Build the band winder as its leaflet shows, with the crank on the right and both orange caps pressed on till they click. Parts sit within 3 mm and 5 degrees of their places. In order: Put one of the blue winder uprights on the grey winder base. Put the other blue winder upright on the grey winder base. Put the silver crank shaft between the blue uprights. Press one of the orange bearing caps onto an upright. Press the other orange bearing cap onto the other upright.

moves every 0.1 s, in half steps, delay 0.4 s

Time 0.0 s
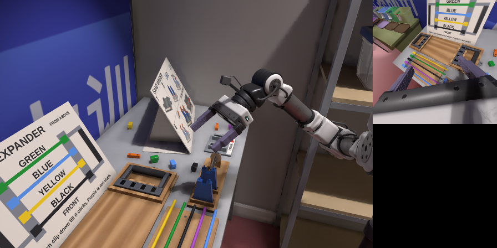C528 R510596412426556463458505591110e625619447

hold
B498503504
B493510514
B486519528
B479528540
B475533547
B474534548
B476531545
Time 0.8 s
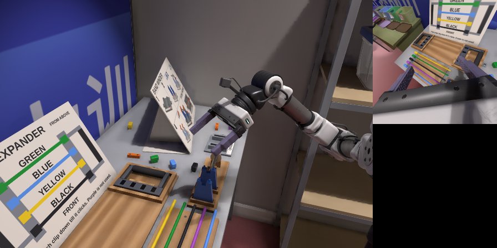C528 R510597402427556460455505589110e623619441

B480526538
B487518526
B494508512
hold
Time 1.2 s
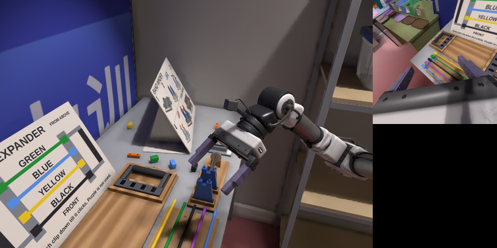C528 R512596364433556451443505582110e619619419

hold
hold
hold
hold
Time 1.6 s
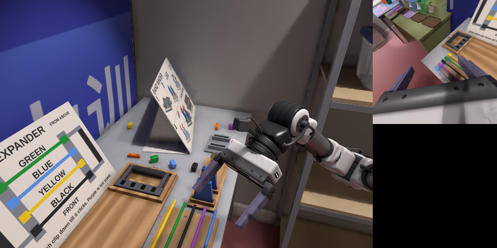C528 R514596351436556447439505579110e618618411

hold
Re494510495
Re479530483
Re469548472
Re465548467
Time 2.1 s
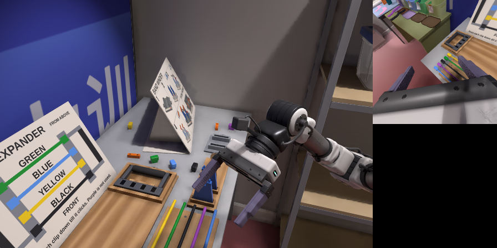C528 R514596352436556447439505579110e618619411

R500498500e463544466
R500502509500502500460e473538469
R498512532501508498460e498526481
R498524559502516496460e521518488
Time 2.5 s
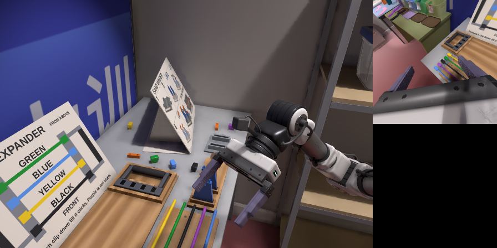C528 R514596351436555447439505579110e612627406

R499534584504524495500
R500542596505532494500
R503548602504538493460
R507552599504542495460
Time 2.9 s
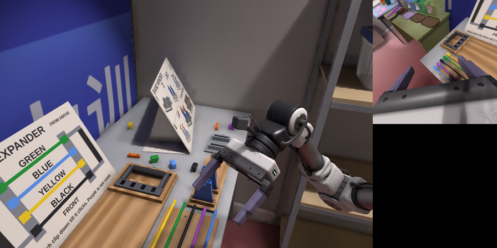C528 R514598356434556450442505582110e611633401

R512556597506544496468
R519558594505548498500
R522564591505550503500
R523568585505552504500
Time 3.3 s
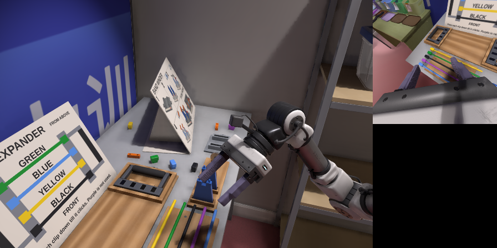C528 R514607376427560468464505593063e621638396

R521570579505550504500
R519566570505544504500
R513556555505534504500
R508540538503524504500
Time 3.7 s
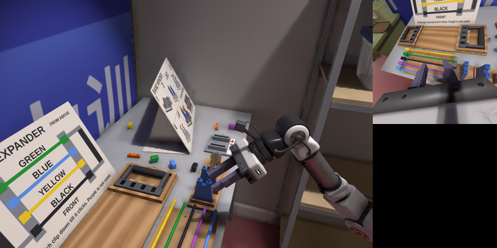C528 R519622398420560501502502600038e628650382

R505520518
R502506505500504500500
R500500500
hold
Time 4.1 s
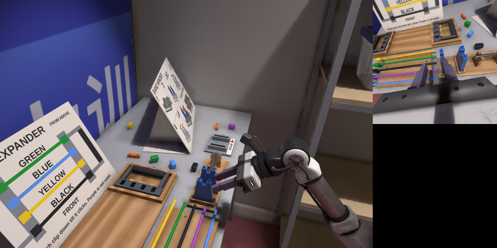C528 R521633409421558521526500597038e627660363

R494506504
R479522512
R463536520
R455546520
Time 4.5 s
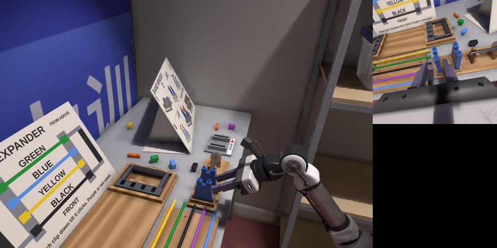C528 R522635410422557524529500596038e627661361

R454544516
R462534510
R474522507
hold
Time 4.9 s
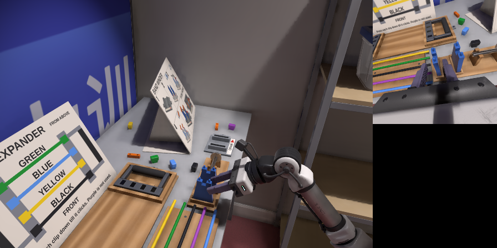C528 R517640413422557524529500596038e625660363

R497502501
hold
hold
R500500500501500498462
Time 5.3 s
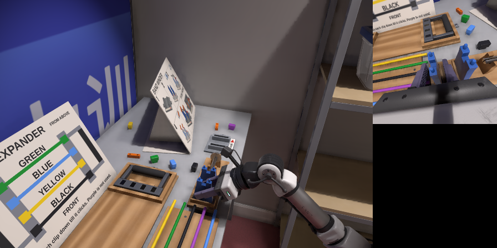C528 R509647415422557524529500596038e624660364

hold
hold
hold
hold
hold
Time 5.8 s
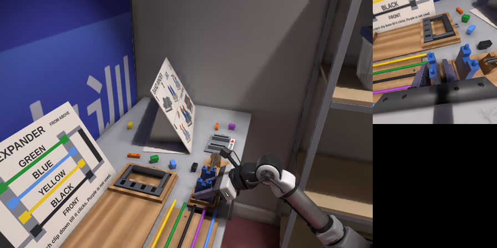C528 R509647415422558524529500596036e624660365

R500492500
R500470500
R501442503499500502500
R505414509
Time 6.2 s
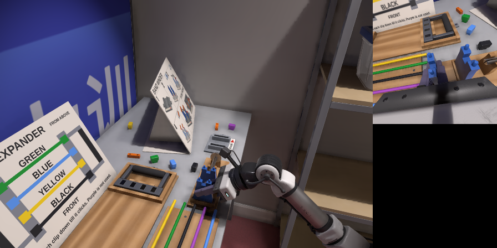C528 R509647415422558524529500596012e624660365

R507400521500500504500
R511398537500500504500e505440589
R516410557500502504500
R521428579
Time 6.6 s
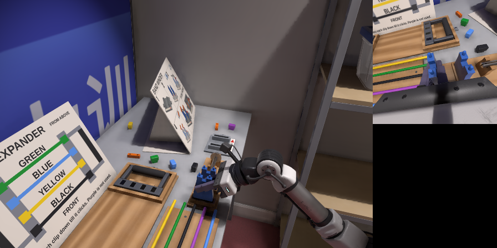C528 R510636416422558524529500596012e624655374

R525454595501500503500
R527478604
R528500610502502501500
R528516610502502501500
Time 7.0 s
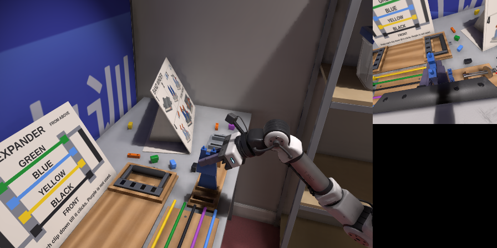C528 R512619425421556525530501595011e625643391

R528528607
R525538604503500499500
R524546601
R523552598501500498500
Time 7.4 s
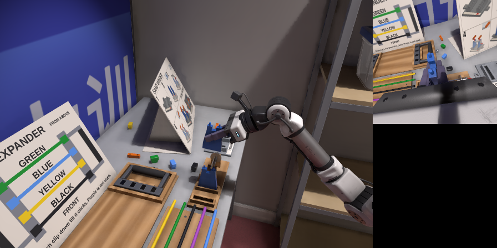C528 R519616450420555525530501595011e628637397

R522556596499500497500
R521562593500500496500
R518560582
R515550565499502497500
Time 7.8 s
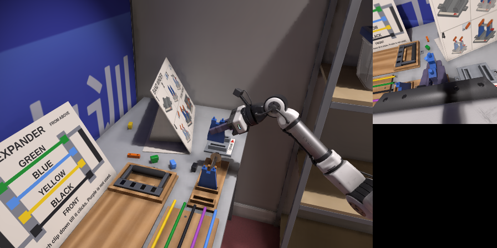C528 R524625471420555525530500596011e629633400

R510536543
R504518520501500498500
hold
hold
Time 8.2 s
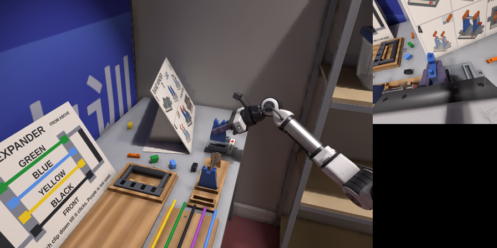C528 R527636487421557524529500596011e626628404

hold
R497504496499500497500
R495508496
R497518496499500497500
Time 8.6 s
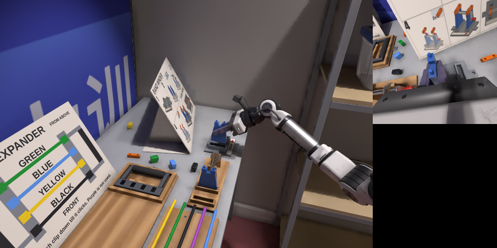C528 R528640491422557525530499596011e625627405

R499528497
R500530500
R500526500
R500526500
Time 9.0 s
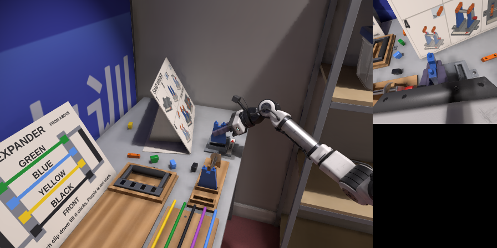C528 R528641490423559524530499596011e625628405

R500522500
R500514500
hold
hold
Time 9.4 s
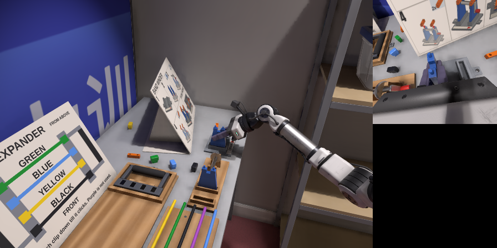C528 R528647490423559524530499596011e624630404

R498506499499500497522
hold
hold
hold
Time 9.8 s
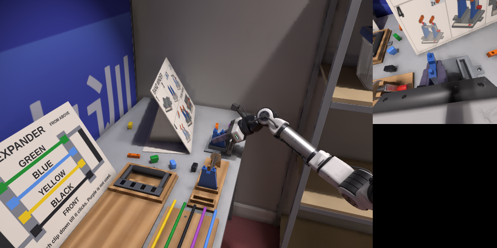C528 R528648490423559524530499595011e624630403

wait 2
R510492498
R523484494
R542470487499500497500
R558460482497500492500
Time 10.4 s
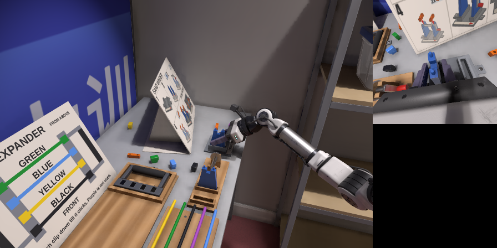C528 R528649490423559524530499596033e624630403

R565450472495502487504
R567444459493502483500
R559442440492502480500
R541442422492500480500
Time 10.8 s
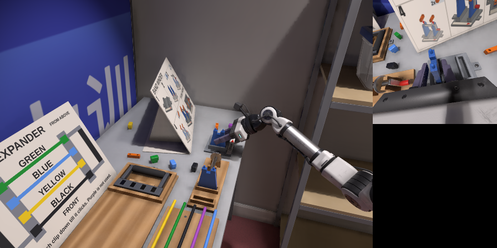C528 R534645488424560524530499595033e630631402

R515450405493498483500
R493460396495498487500
R476472395496498489500
R463484395495498491500
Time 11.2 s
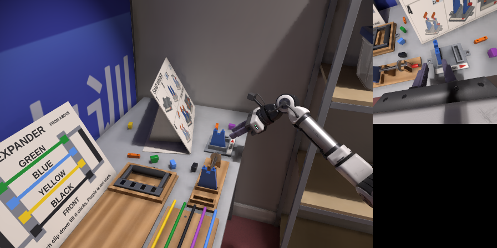C528 R547631476433571522531500595037e639629401

R450498397496498494500
R442510400497498496500
R439520406497498496500
R437528411
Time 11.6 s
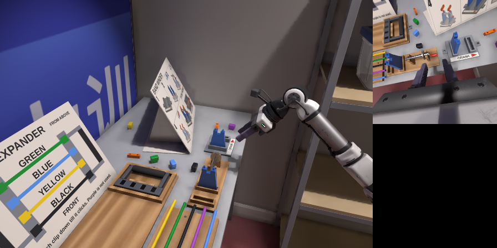C528 R544624455439577520530500595037e640630400

R444532423
R453530441
R469520463
hold
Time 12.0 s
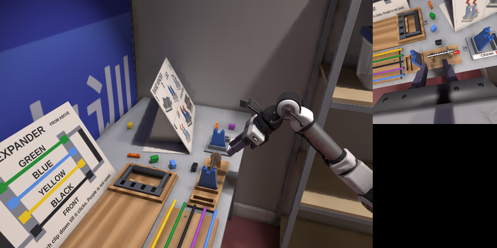C528 R533627437441579518530500596037e634635398

hold
hold
hold
hold
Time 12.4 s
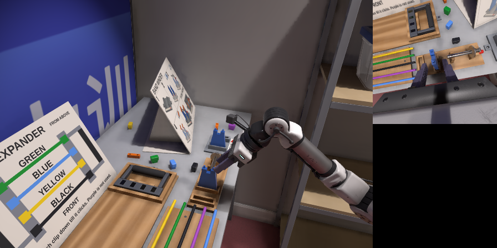C528 R524632426441579518529500596037e630638396

R499500502
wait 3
R487522505
R474542507501498498500
R466554510
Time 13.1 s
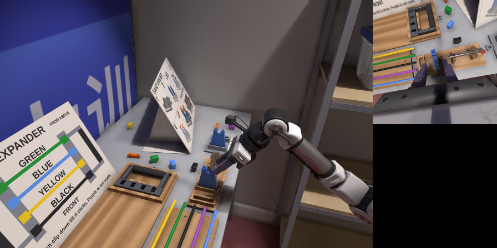C528 R524632426441579518529500596037e630638396

R466552510502500501500
R473542509
R481530506
R489516504500500500500
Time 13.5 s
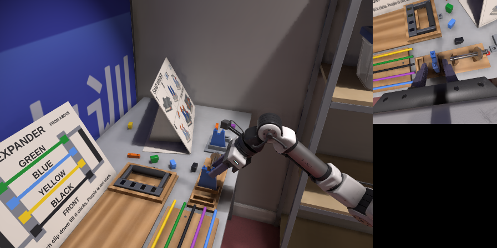C528 R520639428442579517528500596037e628639395

hold
hold
hold
R500500500500500500462
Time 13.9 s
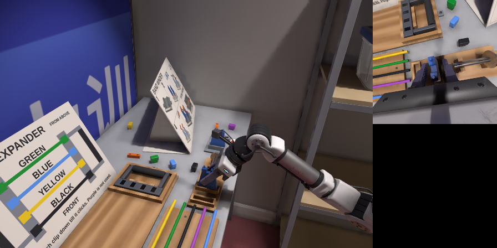C528 R515646429441579518529500596037e626641393

hold
hold
hold
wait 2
R500488500
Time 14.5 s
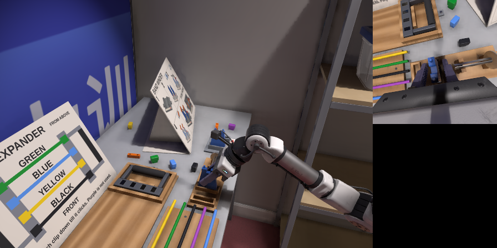C528 R515646429441579518529500596028e626641393

R500468500
R501442507
R506420519
R511410537
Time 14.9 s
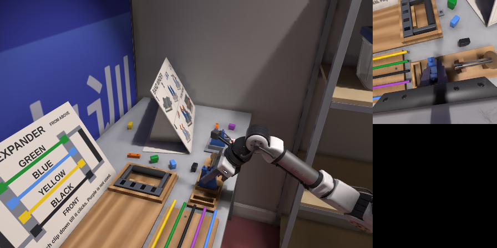C528 R515646429441579518529500596011e626641393

R517414555499500502500
R519424570
R523436580502500501500
R525448590
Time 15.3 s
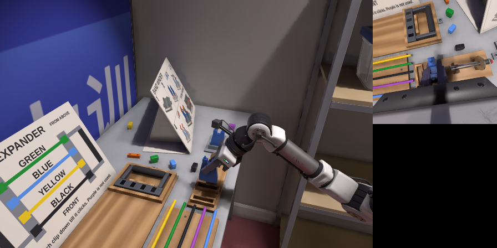C528 R516633432441579518529499596011e625632401

R527460596
R527470600
R526480602502502501500
R527490604
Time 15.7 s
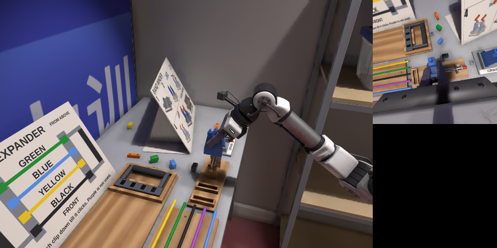C528 R520618447441579518529500596011e625621409

R527500604503502499500
R528512603
R525526599
R521544593
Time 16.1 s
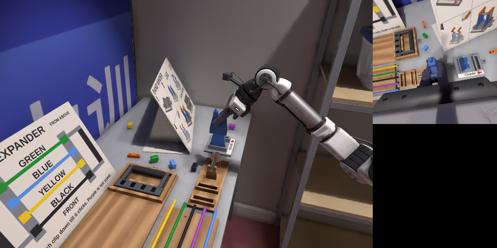C528 R526613468441578518529500596011e625611414

R518560585
R513574573500502500500
R510586561
R506584547500502500500
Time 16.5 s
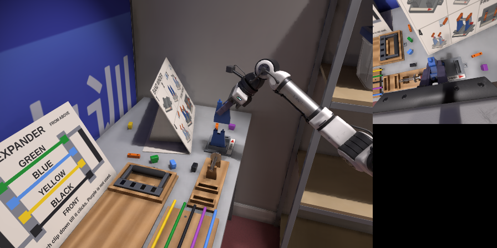C528 R531616489441579519529499596011e621605417

R506568534
R504544520
R501522507
hold
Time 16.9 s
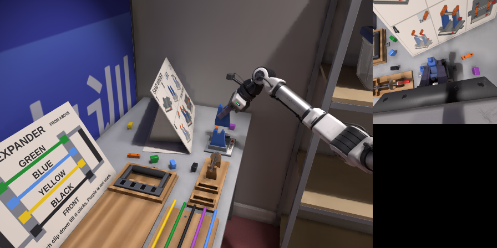C528 R534632504441579518530500595011e614603417

hold
R501500498498500499500
hold
hold
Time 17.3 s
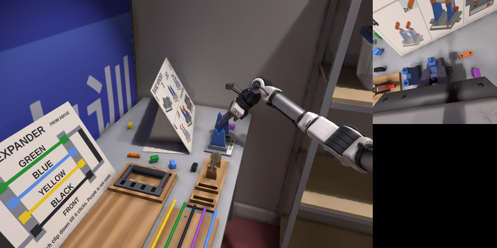C528 R534640507441579519530500595011e612603417

R500512500502500501500
R500526500501500503500
R500530500
R500526500
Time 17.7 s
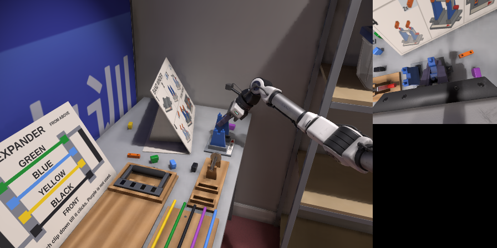C528 R534640507441579518530500595011e612603417

R500522500
R498528499
R498514499
hold
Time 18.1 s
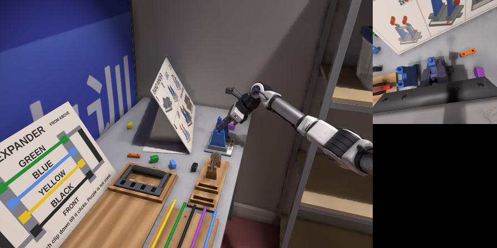C528 R535645507440578519530500595011e612605416

R500502500
hold
R500502500500500500523
hold
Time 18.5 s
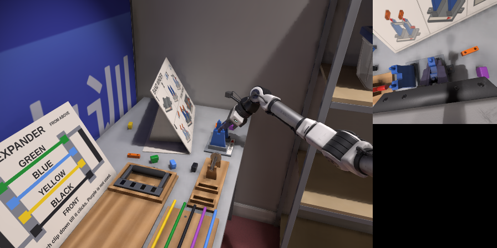C528 R534648507441578519530500595011e611606416

hold
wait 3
R501496498
R511486496
R521472493
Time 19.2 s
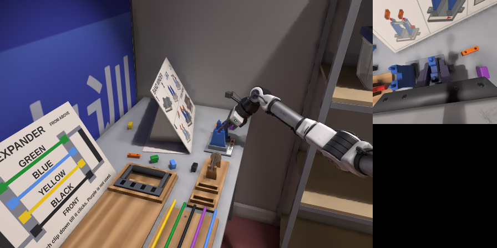C528 R534648507441578519530500595035e611606416

R534454490497508501500
R538442485495516502497e546516493
R537436483492532503500
R529436477487546503500
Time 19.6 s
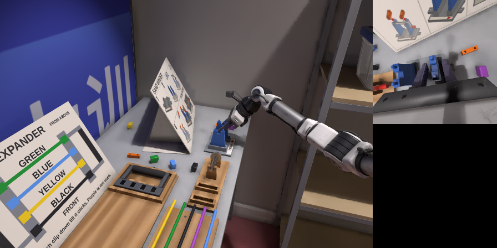C528 R537646506441578519530500595034e614607416

R519448465483552507500
R508462453481552515500
R497482443479548525500
R491494437475544532500
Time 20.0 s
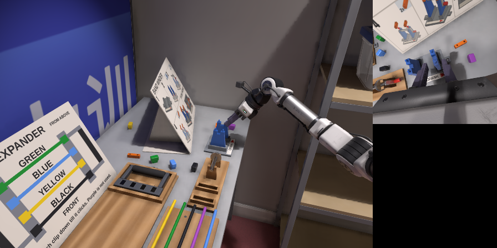C528 R544633503444579527550506586032e625611414

R487506431472540535500
R485514426471536537500
R485522421471534537500
R483526416469534536500
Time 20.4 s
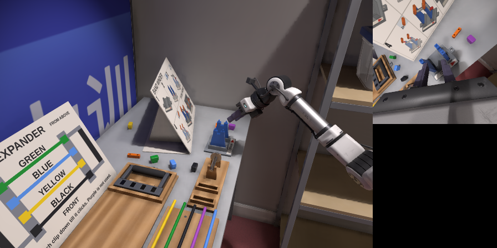C528 R544627490442573536575531558031e630622408

R479530412467536535500
R477532411468538533500
R473532409469538532500
R472528413469536532500
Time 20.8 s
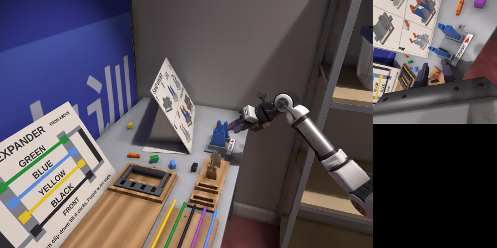C528 R541631475434566537575558532031e630639395

R475522428474530525500
R483516449480522517500
R491508473488510510500
R495502491
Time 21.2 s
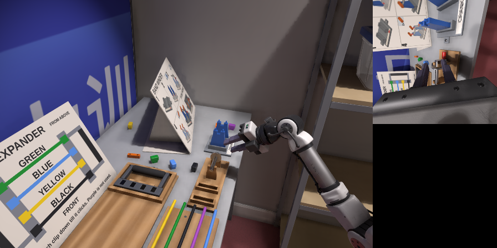C528 R536637456430558541563578497031e624655375

hold
hold
hold
hold
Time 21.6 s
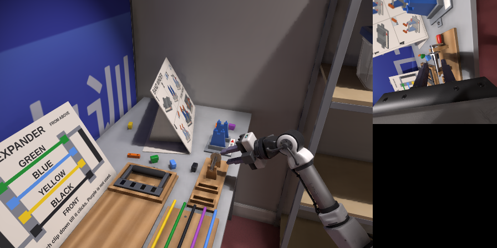C528 R534639449429556543555582483031e621659366

R484514505500502500500
R469526514502504501500
R460532518
R463530522
R469524518
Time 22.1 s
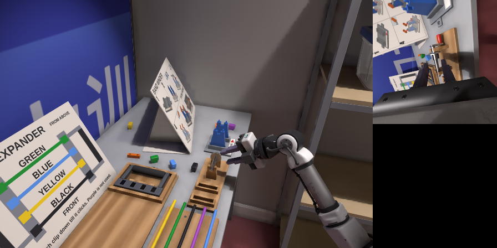C528 R532641450430556543555582483031e620659367

R478518514
R489510508
hold
hold
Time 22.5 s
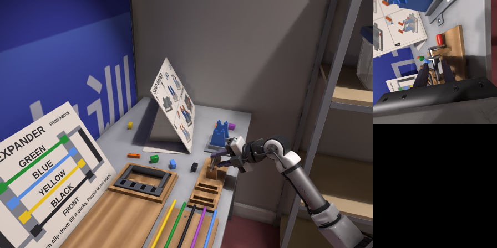C528 R525646453430556544555582483031e618658369

hold
R500500500500500500469
hold
hold
hold
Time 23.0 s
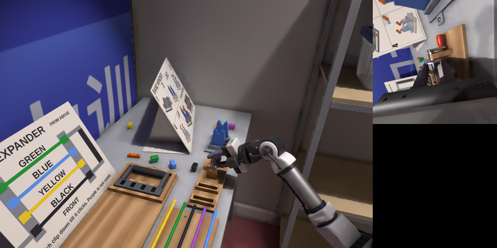C528 R524648454430556544555582483031e618658369

hold
hold
R498492499
R498478499
R501464498e507488526
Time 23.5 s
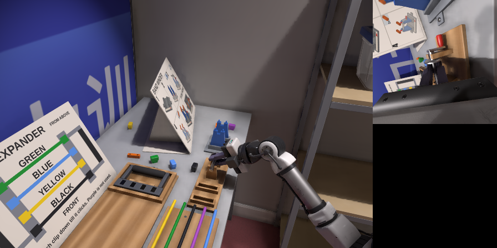C528 R524648454430556544555582483011e618658369

R501454498e506484532
R500442500
R500428500
R500426500
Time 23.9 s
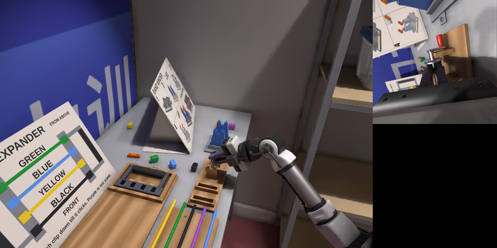C528 R523644454430556544555582483011e618657372

R500438500
R498462499
R500482500
hold
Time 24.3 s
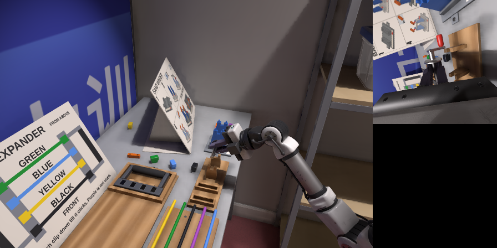C528 R524630454430556544555582483011e619652381

hold
hold
B504499497
B514499489
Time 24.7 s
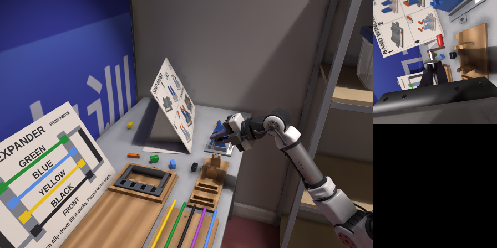C528 R523625454430556544554582483011e618650384

R500502500 B528498479
B542497468
B552496460
B559495454
B562495452
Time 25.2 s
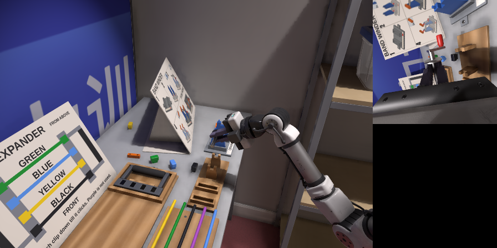C528 R522625459431556546554582481011e614650386

B560495453
B554495458
B544496466
B532497475
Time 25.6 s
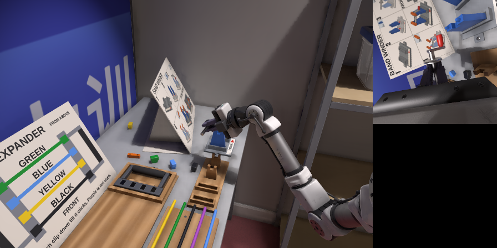C528 R516625481438556555551582475011e599650397

B517499486
R503496499
hold
hold
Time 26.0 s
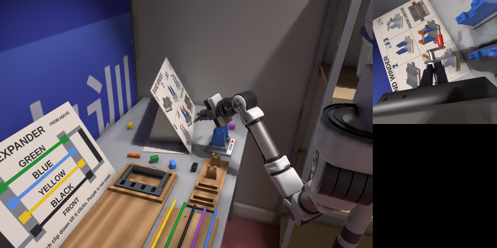C528 R513626500444556561548582469011e587650407

hold
hold
hold
R521492512501492498500
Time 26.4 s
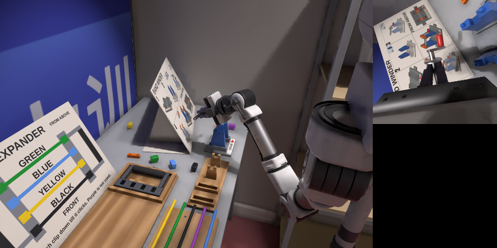C528 R514625501444556561548582469011e586650408

R542486523501484498500
R570492521501474498500
R581506507500468500500
R572516489499470502500
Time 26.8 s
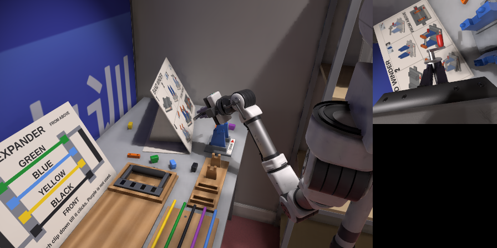C528 R516624503443556560550582471011e587649409

R550518480499478502500
R524514483500488500500
hold
hold
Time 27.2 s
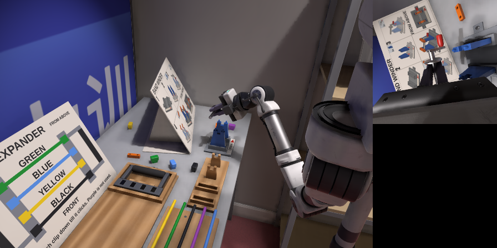C528 R530625504432556548554582481011e595647408

hold
R502520501500500496500
R504540502499502493500
R502546501
R500538500499502497500
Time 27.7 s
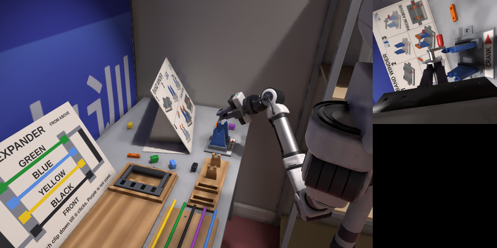C528 R533627502430556544555582483011e596648406

R500530500
R500526500
R500522500
R500520500
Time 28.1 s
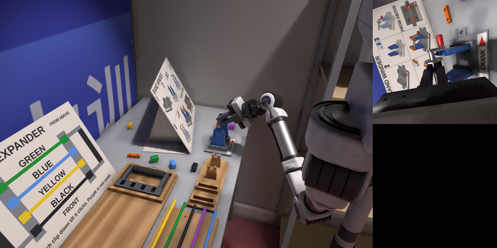C528 R533635502432558545557580482011e594651403

R500512500
hold
hold
R500502500501500498523
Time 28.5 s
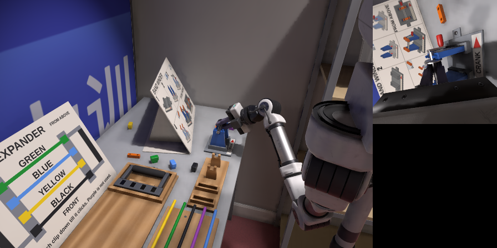C528 R533640502432559545557580482011e593652401

hold
hold
hold
hold
hold
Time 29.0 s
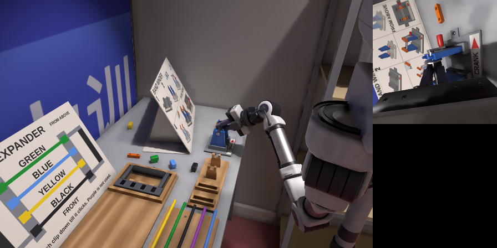C528 R533641502433559545558580482022e593652401

R501498498
R511490492
R526480484499500502500
R537468478491504505500
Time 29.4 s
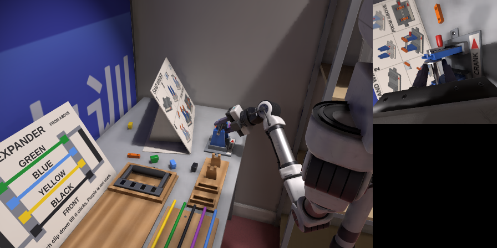C528 R533641502433559545558580482034e593653401

R543460476480508508500e525488508
R538458494466514515500e532472529
R532460516455520520534
R522464537448522519500
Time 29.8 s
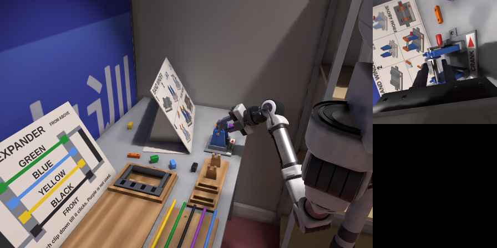C528 R539636498432559544556580478034e594653400

R515468552446522518500
R507476563446522516500
R501486570446524514500
R495500573447526512500
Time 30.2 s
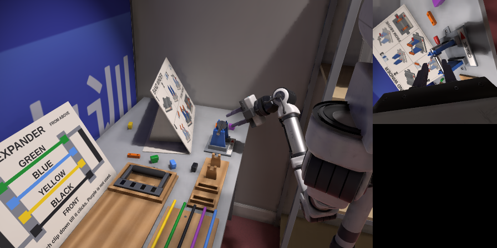C528 R545628503430563533540574445034e600645409

R492514574450528511500
R493534572451532509500
R493552568453534506500
R491570560454536504500
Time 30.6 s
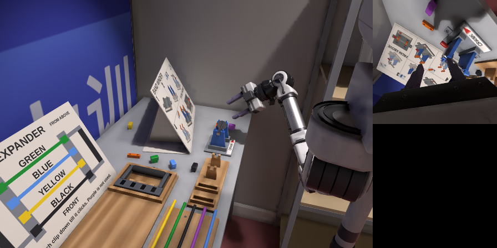C528 R545626515428566521524552418068e600630425

R490580548456534503500
R489574530464528500500
R491558518476520499500
R496534509487510498500
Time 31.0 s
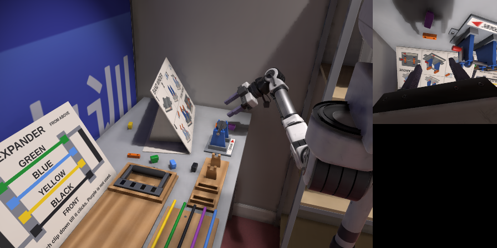C528 R543635529428568513501520402068e593618434

R498514504
hold
R503502499500500500500
hold
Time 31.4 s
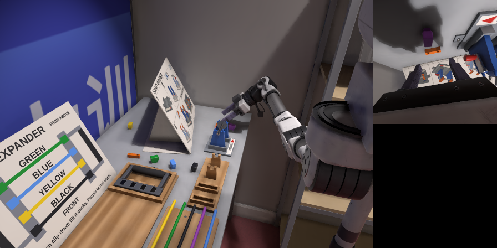C528 R541647534430570510486500401068e588614438

hold
hold
hold
hold
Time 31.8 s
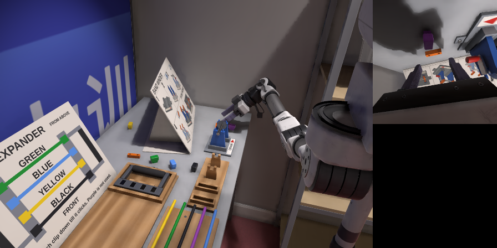C528 R542648534430570510486500401068e588613438

hold
hold
R487516500500504500500
R474534503501506498500
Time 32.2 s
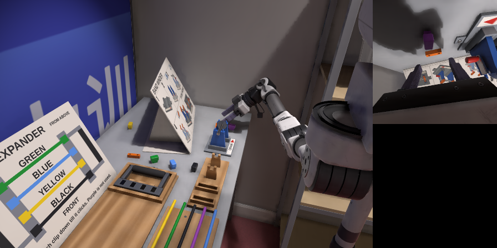C528 R542648534430570510486500401068e588613438

R466542506501506498500
R468540506
R473532505
R482522505
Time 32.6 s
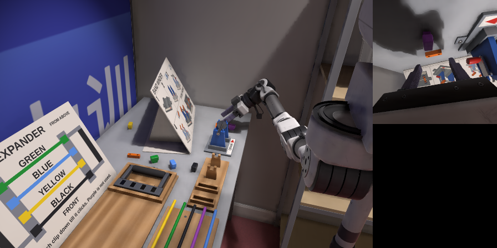C528 R539651534430571511484500401068e587616437

R492512503
R497504501
hold
hold
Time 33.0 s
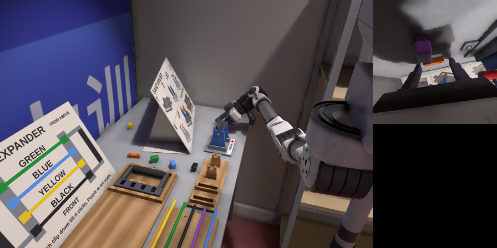C528 R534658535431571512483500402068e583616438

R500500500500500500460
R500500500500500500460
R500500500500500500460
hold
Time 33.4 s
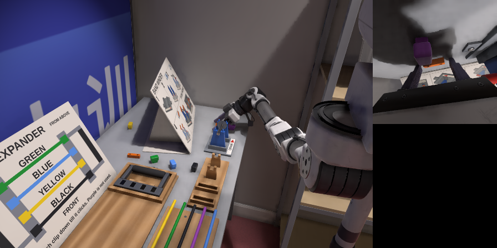C528 R533658535431571512482500402068e583616438

R500500500500500500460
R500500500500500500460
R500500500500500500490
R500500500500500500490
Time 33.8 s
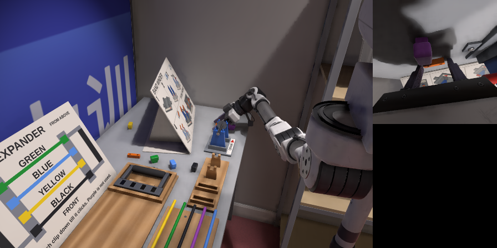C528 R533658535431571512482500402048e583616438

R500486500503498499490
R497460501508494497500
R496432503520484492500
R493412505532472485500
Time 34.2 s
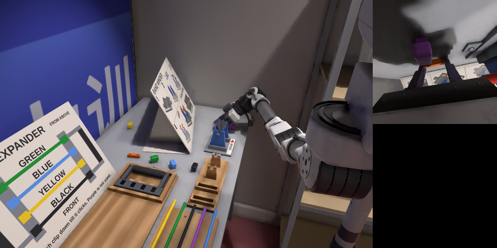C528 R533658535431571512482500402047e583616438

R491406505541464480500
R488406505543462476500
R487414503541460476500
R486418502542460474500
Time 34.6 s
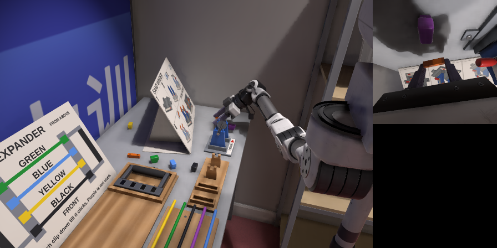C528 R532646536433573515494514401047e585614439

R487426500539460475500
R487430498539458475500
R490434497537458474500
R492440494536458471500
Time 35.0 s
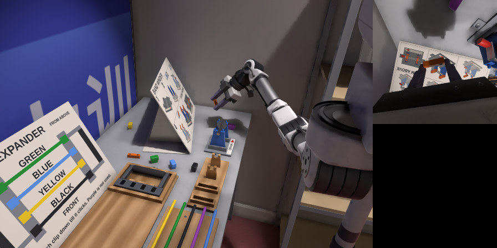C528 R530627537442579521526542413047e587607441

R490446493535456470500
R491450491534456472500e502476505
R492454489532456471500e503478504
R493460488531456468500e505476504
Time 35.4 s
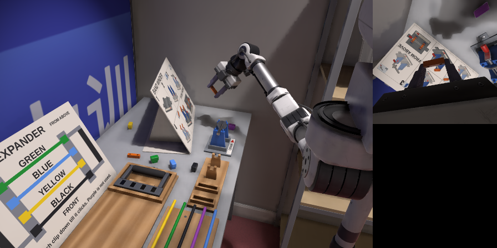C528 R527612536452583527563555445047e588600443

R493462488531456468500
R494468486529456468500
R495470484528456467500
R495474482526456466500
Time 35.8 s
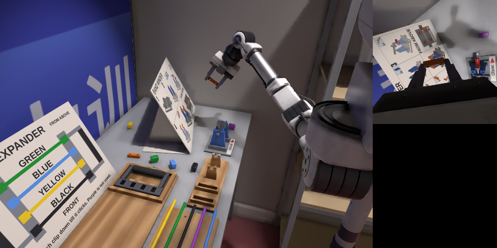C528 R526603534460585533584549477047e589594444

R497476483526454466500
R497480483524454465500
R496482480522454464500
R497486479520454463500
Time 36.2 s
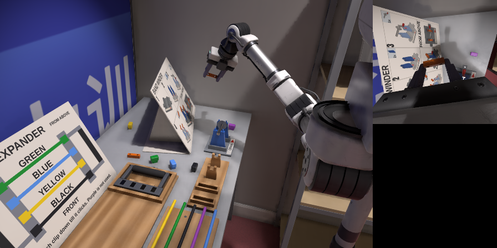C528 R525597531469587539595528515047e591590445

R499490479520454463500
R500492478519456462500
R500496478517456461500
R501498476515454461500
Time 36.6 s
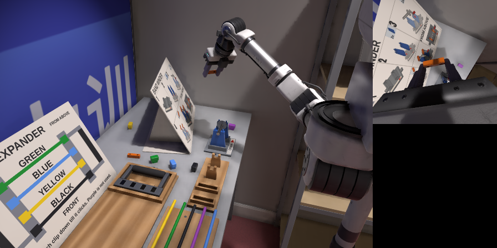C528 R524593527477586545587498549047e594585445

R503502477514454458500
R503504475514456458500e513488497
R504510473511456459500e519490494
R504514473511456459500e521486493
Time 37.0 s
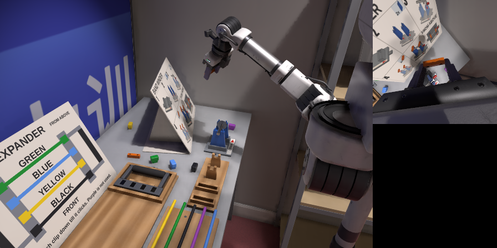C528 R524592521487585551557465574047e598582444

R507516472510456458500e521482493
R505522471508456457500e516484495
R506526470506458456500e516486495
R507530468505458453500
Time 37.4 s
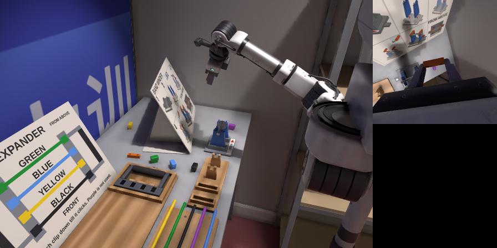C528 R525593517494583556523447582047e602578443

R510536467505458453500
R511540468502458454500
R512544466500458455500
R513548464501458453500
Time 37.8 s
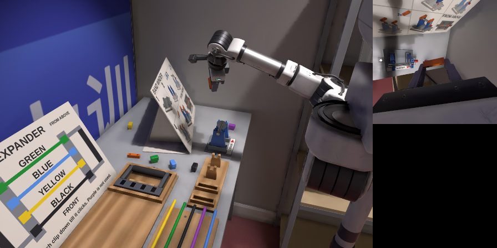C528 R526598510503580560478442579047e605575441

R513554464501458453500
R512558461499460453500
R514562462497462452500
R515568461494462453500e496490500
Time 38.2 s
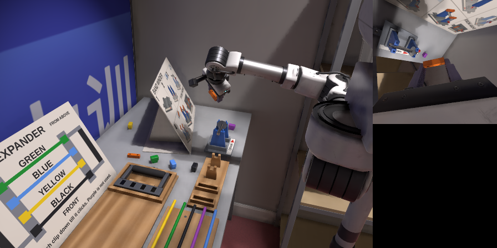C528 R529607503510577563438455564047e609572439

R513566464494466457500e495496502
R511556470494474466500e496498503
R508536479497484479500
R504518491498492490500
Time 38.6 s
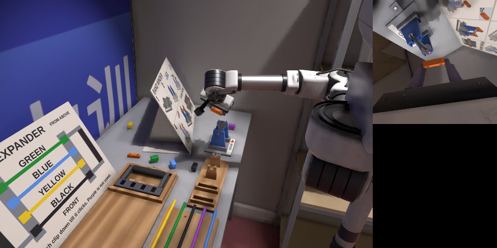C528 R531621495517573566411483542047e610568439

hold
hold
hold
R499502506496502503500
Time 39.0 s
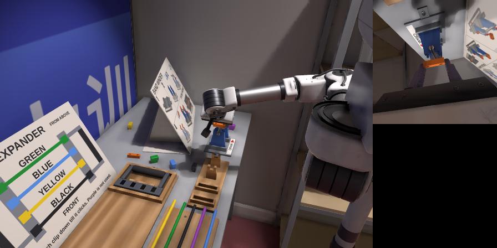C528 R533629490520571568404500529047e609568439

R498506513494502504500
R499512511495500502500
R500518504497500501500
R500522500
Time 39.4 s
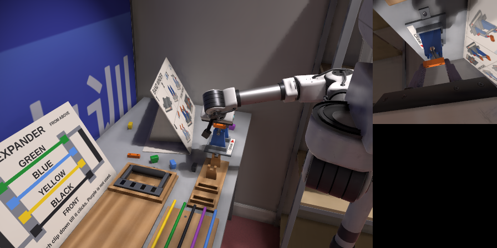C528 R533629491520572567404500529047e609568439

R500520500
R498512499
hold
R498504499
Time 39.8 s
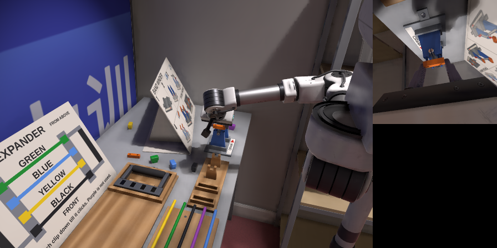C528 R533633492520574565405500530047e609570439

hold
hold
R499510502500500500500
R500518504
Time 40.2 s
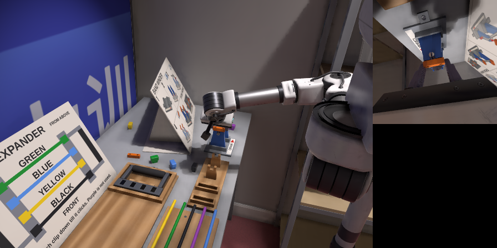C528 R533634492520573565405500530047e609571440

R501524503
R499530502
R499530502497500501500
R499528502
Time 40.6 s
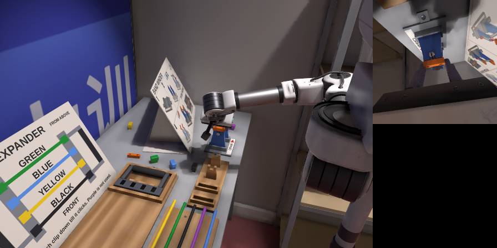C528 R533634493520572566405499530047e608571440

R497518501
R498508499
R496500498
R497494496
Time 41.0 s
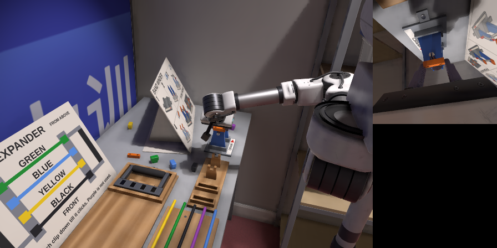C528 R533634493521572566405500530047e608571440

R497492496
hold
hold
hold
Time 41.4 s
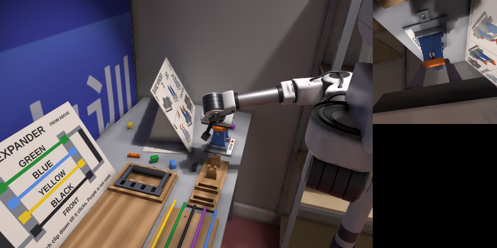C528 R533634492521573565405500530047e608570440

hold
R496504498
R496508498499500502517
hold
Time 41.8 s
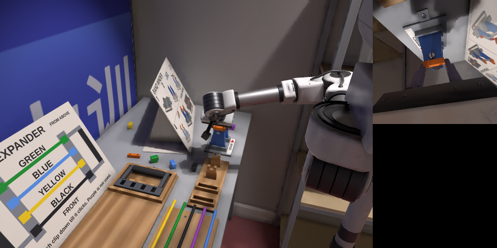C528 R533633492521573566405500530047e609570440

hold
hold
hold
hold
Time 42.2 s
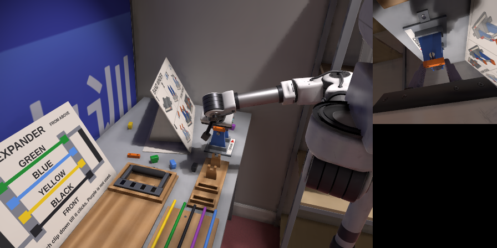C528 R533634492521572566405500530047e608570440

R499498497
R497488487e503502499
R491472473
R480458459497498501500
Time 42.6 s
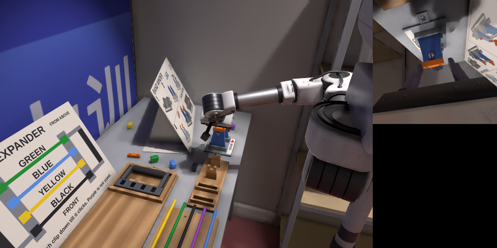C528 R533634492520573565405499530064e608570440

R465452449497498501504
R441458444496496503500
R418468444496494503500
R404482451495492502500
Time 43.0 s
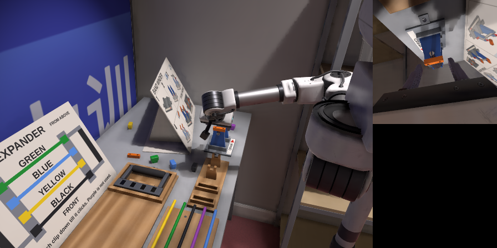C528 R531629487519573565404499529064e608568440

R400496460495494502500e406480523
R397510469496494500500e399484519
R394520479497494501500
R395530486
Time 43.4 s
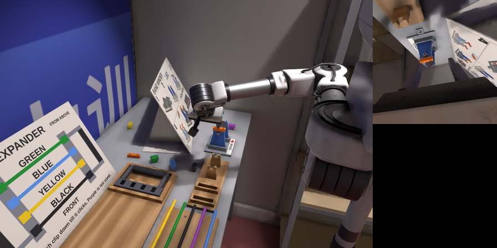C528 R515622476515576564403498525068e596565444

R396538494497496501500
R397542496498494499500
R398544499500494500500e409538495
R401546502499494502500
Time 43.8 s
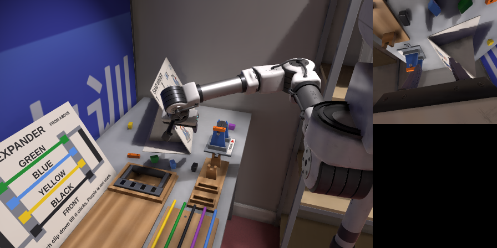C528 R493626471513577562403499522068e574565447

R401550502497494501500
R401548502497494501500
R405546502499494502500
R421538501499494502500
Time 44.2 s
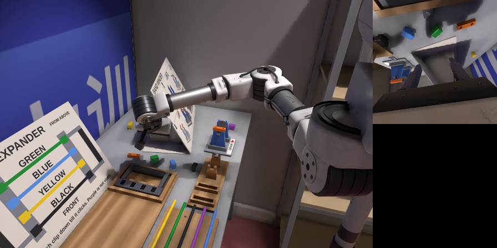C528 R472635470512578561402500519068e554572446

R444530501499494502500
R470516501
R490506502
hold
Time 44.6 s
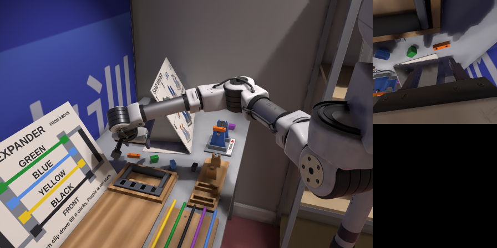C528 R453645470509579561401500516068e536578441

hold
R505516507501498498500
R513532515
R511542523501498498500
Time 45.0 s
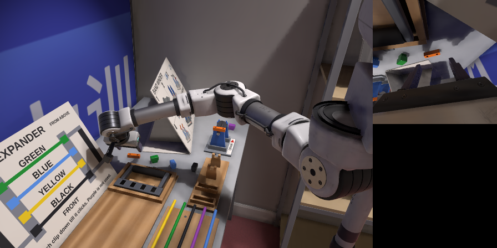C528 R449647470508579560401499514068e533580440

R506542528
R503536521
R503524517
R500512509
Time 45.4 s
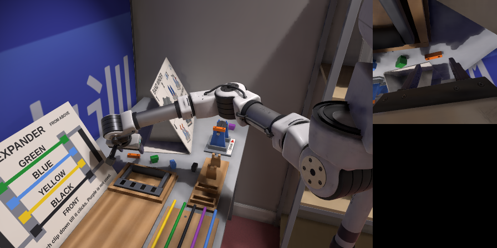C528 R451652473508579561401500513068e534582440

R501504503
hold
hold
R500500500500500500460
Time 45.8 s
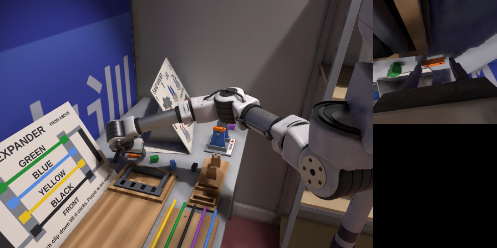C528 R451658477508579561401500513068e533585440

R500500500500500500460
R500500500500500500460
R500500500500500500460
R500500500500500500460
R500500500500500500490
R502496501500500500490
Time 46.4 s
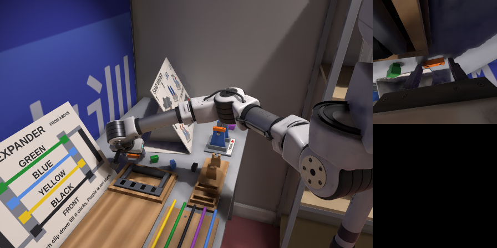C528 R451658477508579561401500513050e533585440

R505474498500502500490e509494504
R513448495
R537428489500504500500
R562420483500508500500
R577420480498508499500
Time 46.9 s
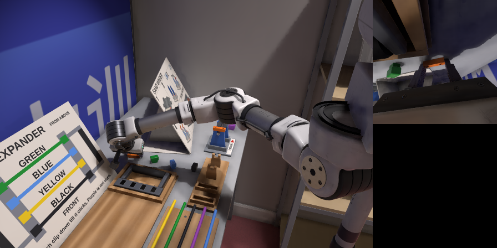C528 R452656477508579561401500513047e534584440

R583424481499506497500
R587428482501506498500e579456516
R589432486500506500500e585462513
R595438493498506499500e590466508
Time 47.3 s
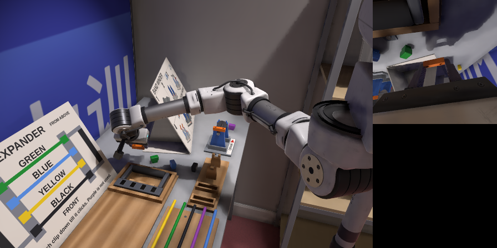C528 R460642474510579561401500516047e545575445

R599446502498506499500
R602458515497506501500
R603468526497506501500
R602484541497506501500
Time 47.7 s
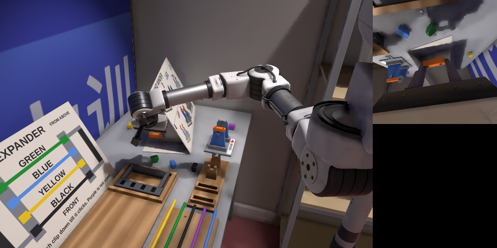C528 R478627471512579561402499520047e563566447

R598496555499504502500e597498483
R593504566499504502500e589506482
R588510570500504500500e577506480
R584514575501506498500e565508481
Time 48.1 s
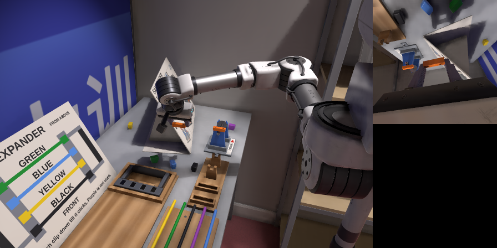C528 R500619475513579559403499523047e585561446

R581518575501506498500
R578524576501504498500
R573530574501502498500
R556532559503502499500
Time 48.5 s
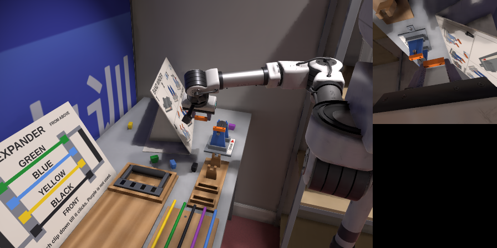C528 R519620489515580558403499526047e601562442

R539528544503502499500
R521518521
R507506508
hold
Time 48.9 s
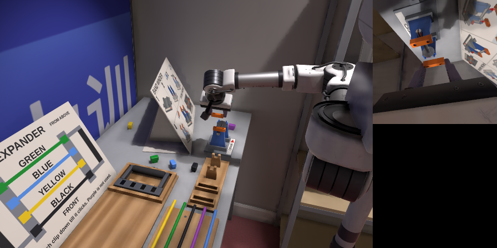C528 R535625505517579558404500529047e609565439

hold
hold
R497514501498500499500
R497526501497498501500
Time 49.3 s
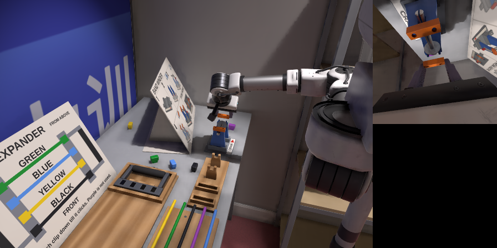C528 R539628509518579559404500530047e610566438

R497530501
R500524500
R500526500
hold
hold
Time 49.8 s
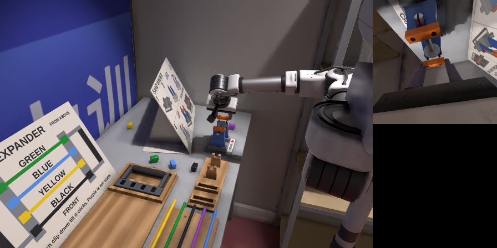C528 R538631509517579559404499529047e610568439

hold
hold
R500510500498500499500e503508499
R500496500500502500500e503502499
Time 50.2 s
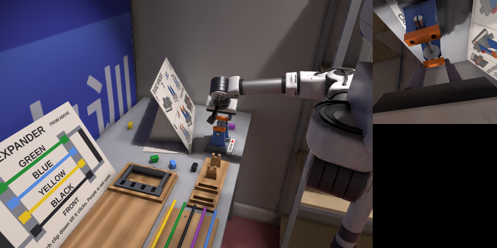C528 R538631509517579559404499529047e610568439

R501492503497502501500
R503490504492502503500
R503494504
hold
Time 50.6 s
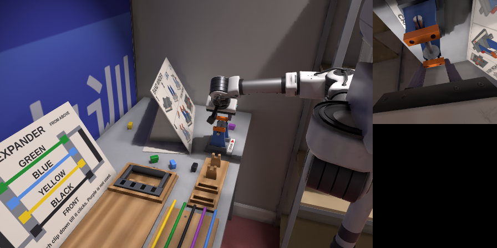C528 R538631509517579559404499529047e610568439

hold
hold
R503502499
R504506500
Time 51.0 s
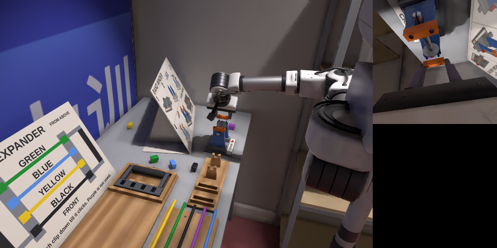C528 R538630509517581556405499530047e610568439

R502512501
R500514500
R500516500
R500514500
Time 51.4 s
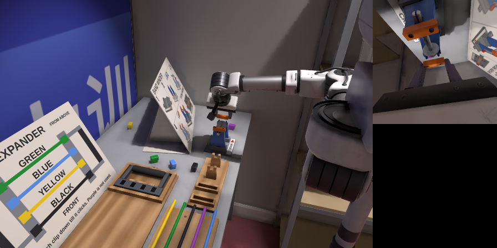C528 R538630509517581556405499530047e610568439

R500514500
R500510500
R500506500
R500506500498500499500
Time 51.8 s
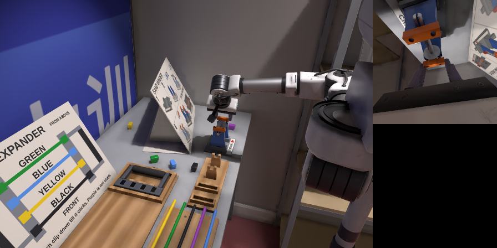C528 R538633509517581556405499530047e610569439

hold
hold
R502512501
R501520503500500500500
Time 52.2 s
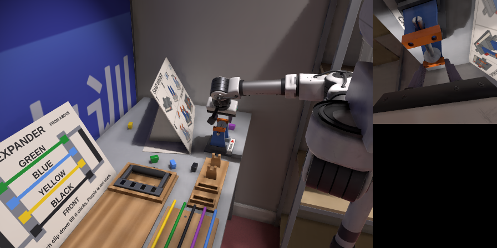C528 R538634510517581557405499530047e610570439

R503526504
R501532503
R501532503
R502530501
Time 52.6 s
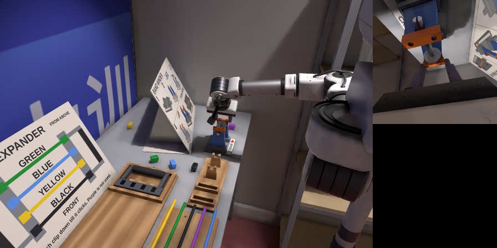C528 R538634510517581557405499530047e609570439

R500520500
R501510498
R499502497
R500494496
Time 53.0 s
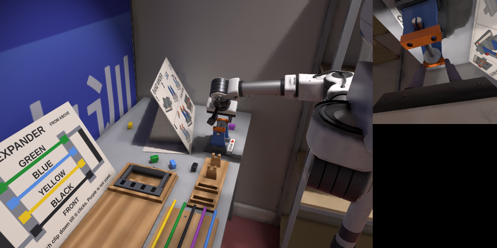C528 R539634510518580557405499530047e609570439

hold
R499494497
hold
hold
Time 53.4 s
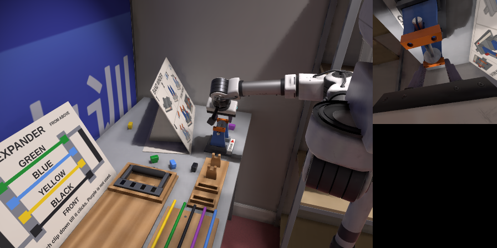C528 R539634510518580557405500530047e610569439

R495498496
R495500493
R495502493
R496504494497500501517
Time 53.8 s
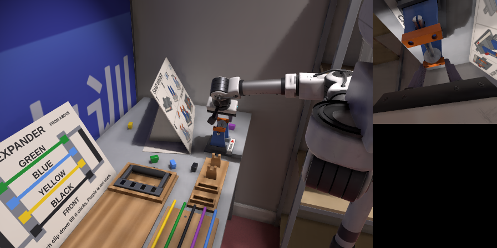C528 R539634510517580557405500530047e610569439

hold
hold
hold
hold
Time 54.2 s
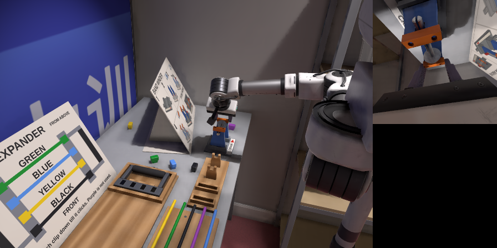C528 R538634510518580558405500530047e609569439

hold
R498498499
R496486489
R493468479e506490496
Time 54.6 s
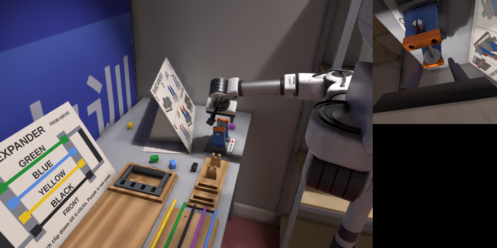C528 R538634509518580557405500530064e609569439

R493446470
R492430467
R491418469
R490418471
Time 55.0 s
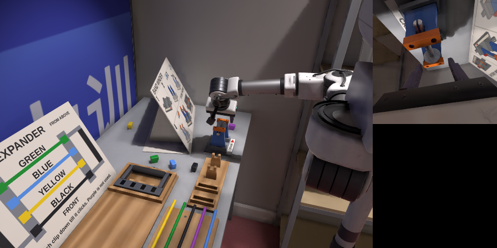C528 R537632507517581556405500530064e610568439

R490428475
R494444481
R496468489
hold
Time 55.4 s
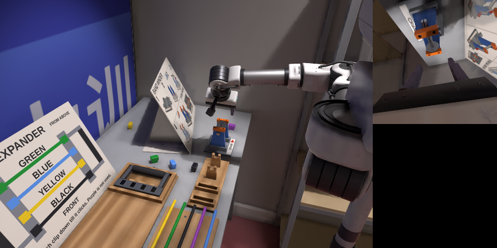C528 R536617501517581557405499530064e611559437

R500498500
hold
hold
hold
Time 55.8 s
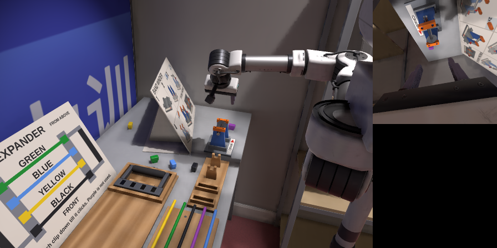C528 R534607497517581556405500530064e611555436

hold
hold
hold
hold
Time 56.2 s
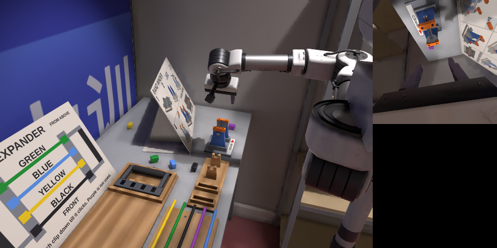C528 R534607497517581556405500530064e611554436

hold
hold
hold
hold
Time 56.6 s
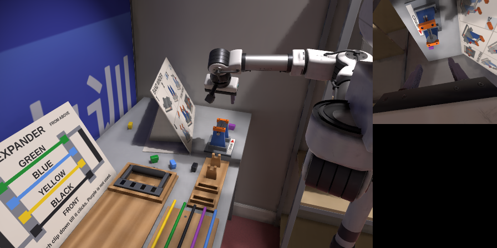C528 R534607497517581556405500530064e611554436

hold
hold
hold
hold
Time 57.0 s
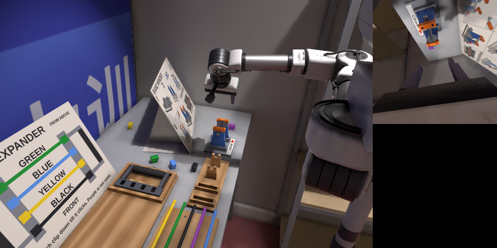C528 R534607497517581556405500530064e611554436

hold
hold
hold
hold
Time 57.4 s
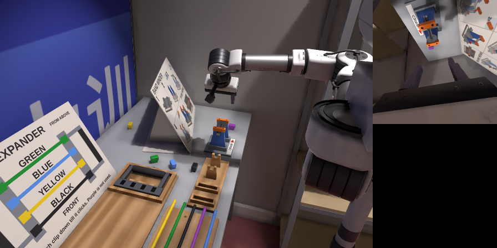C528 R534607497517581556405500530064e611555436

hold
hold
hold
hold
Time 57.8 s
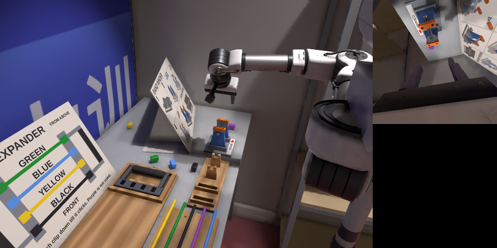C528 R534607497517581556405500530064e611555436

done
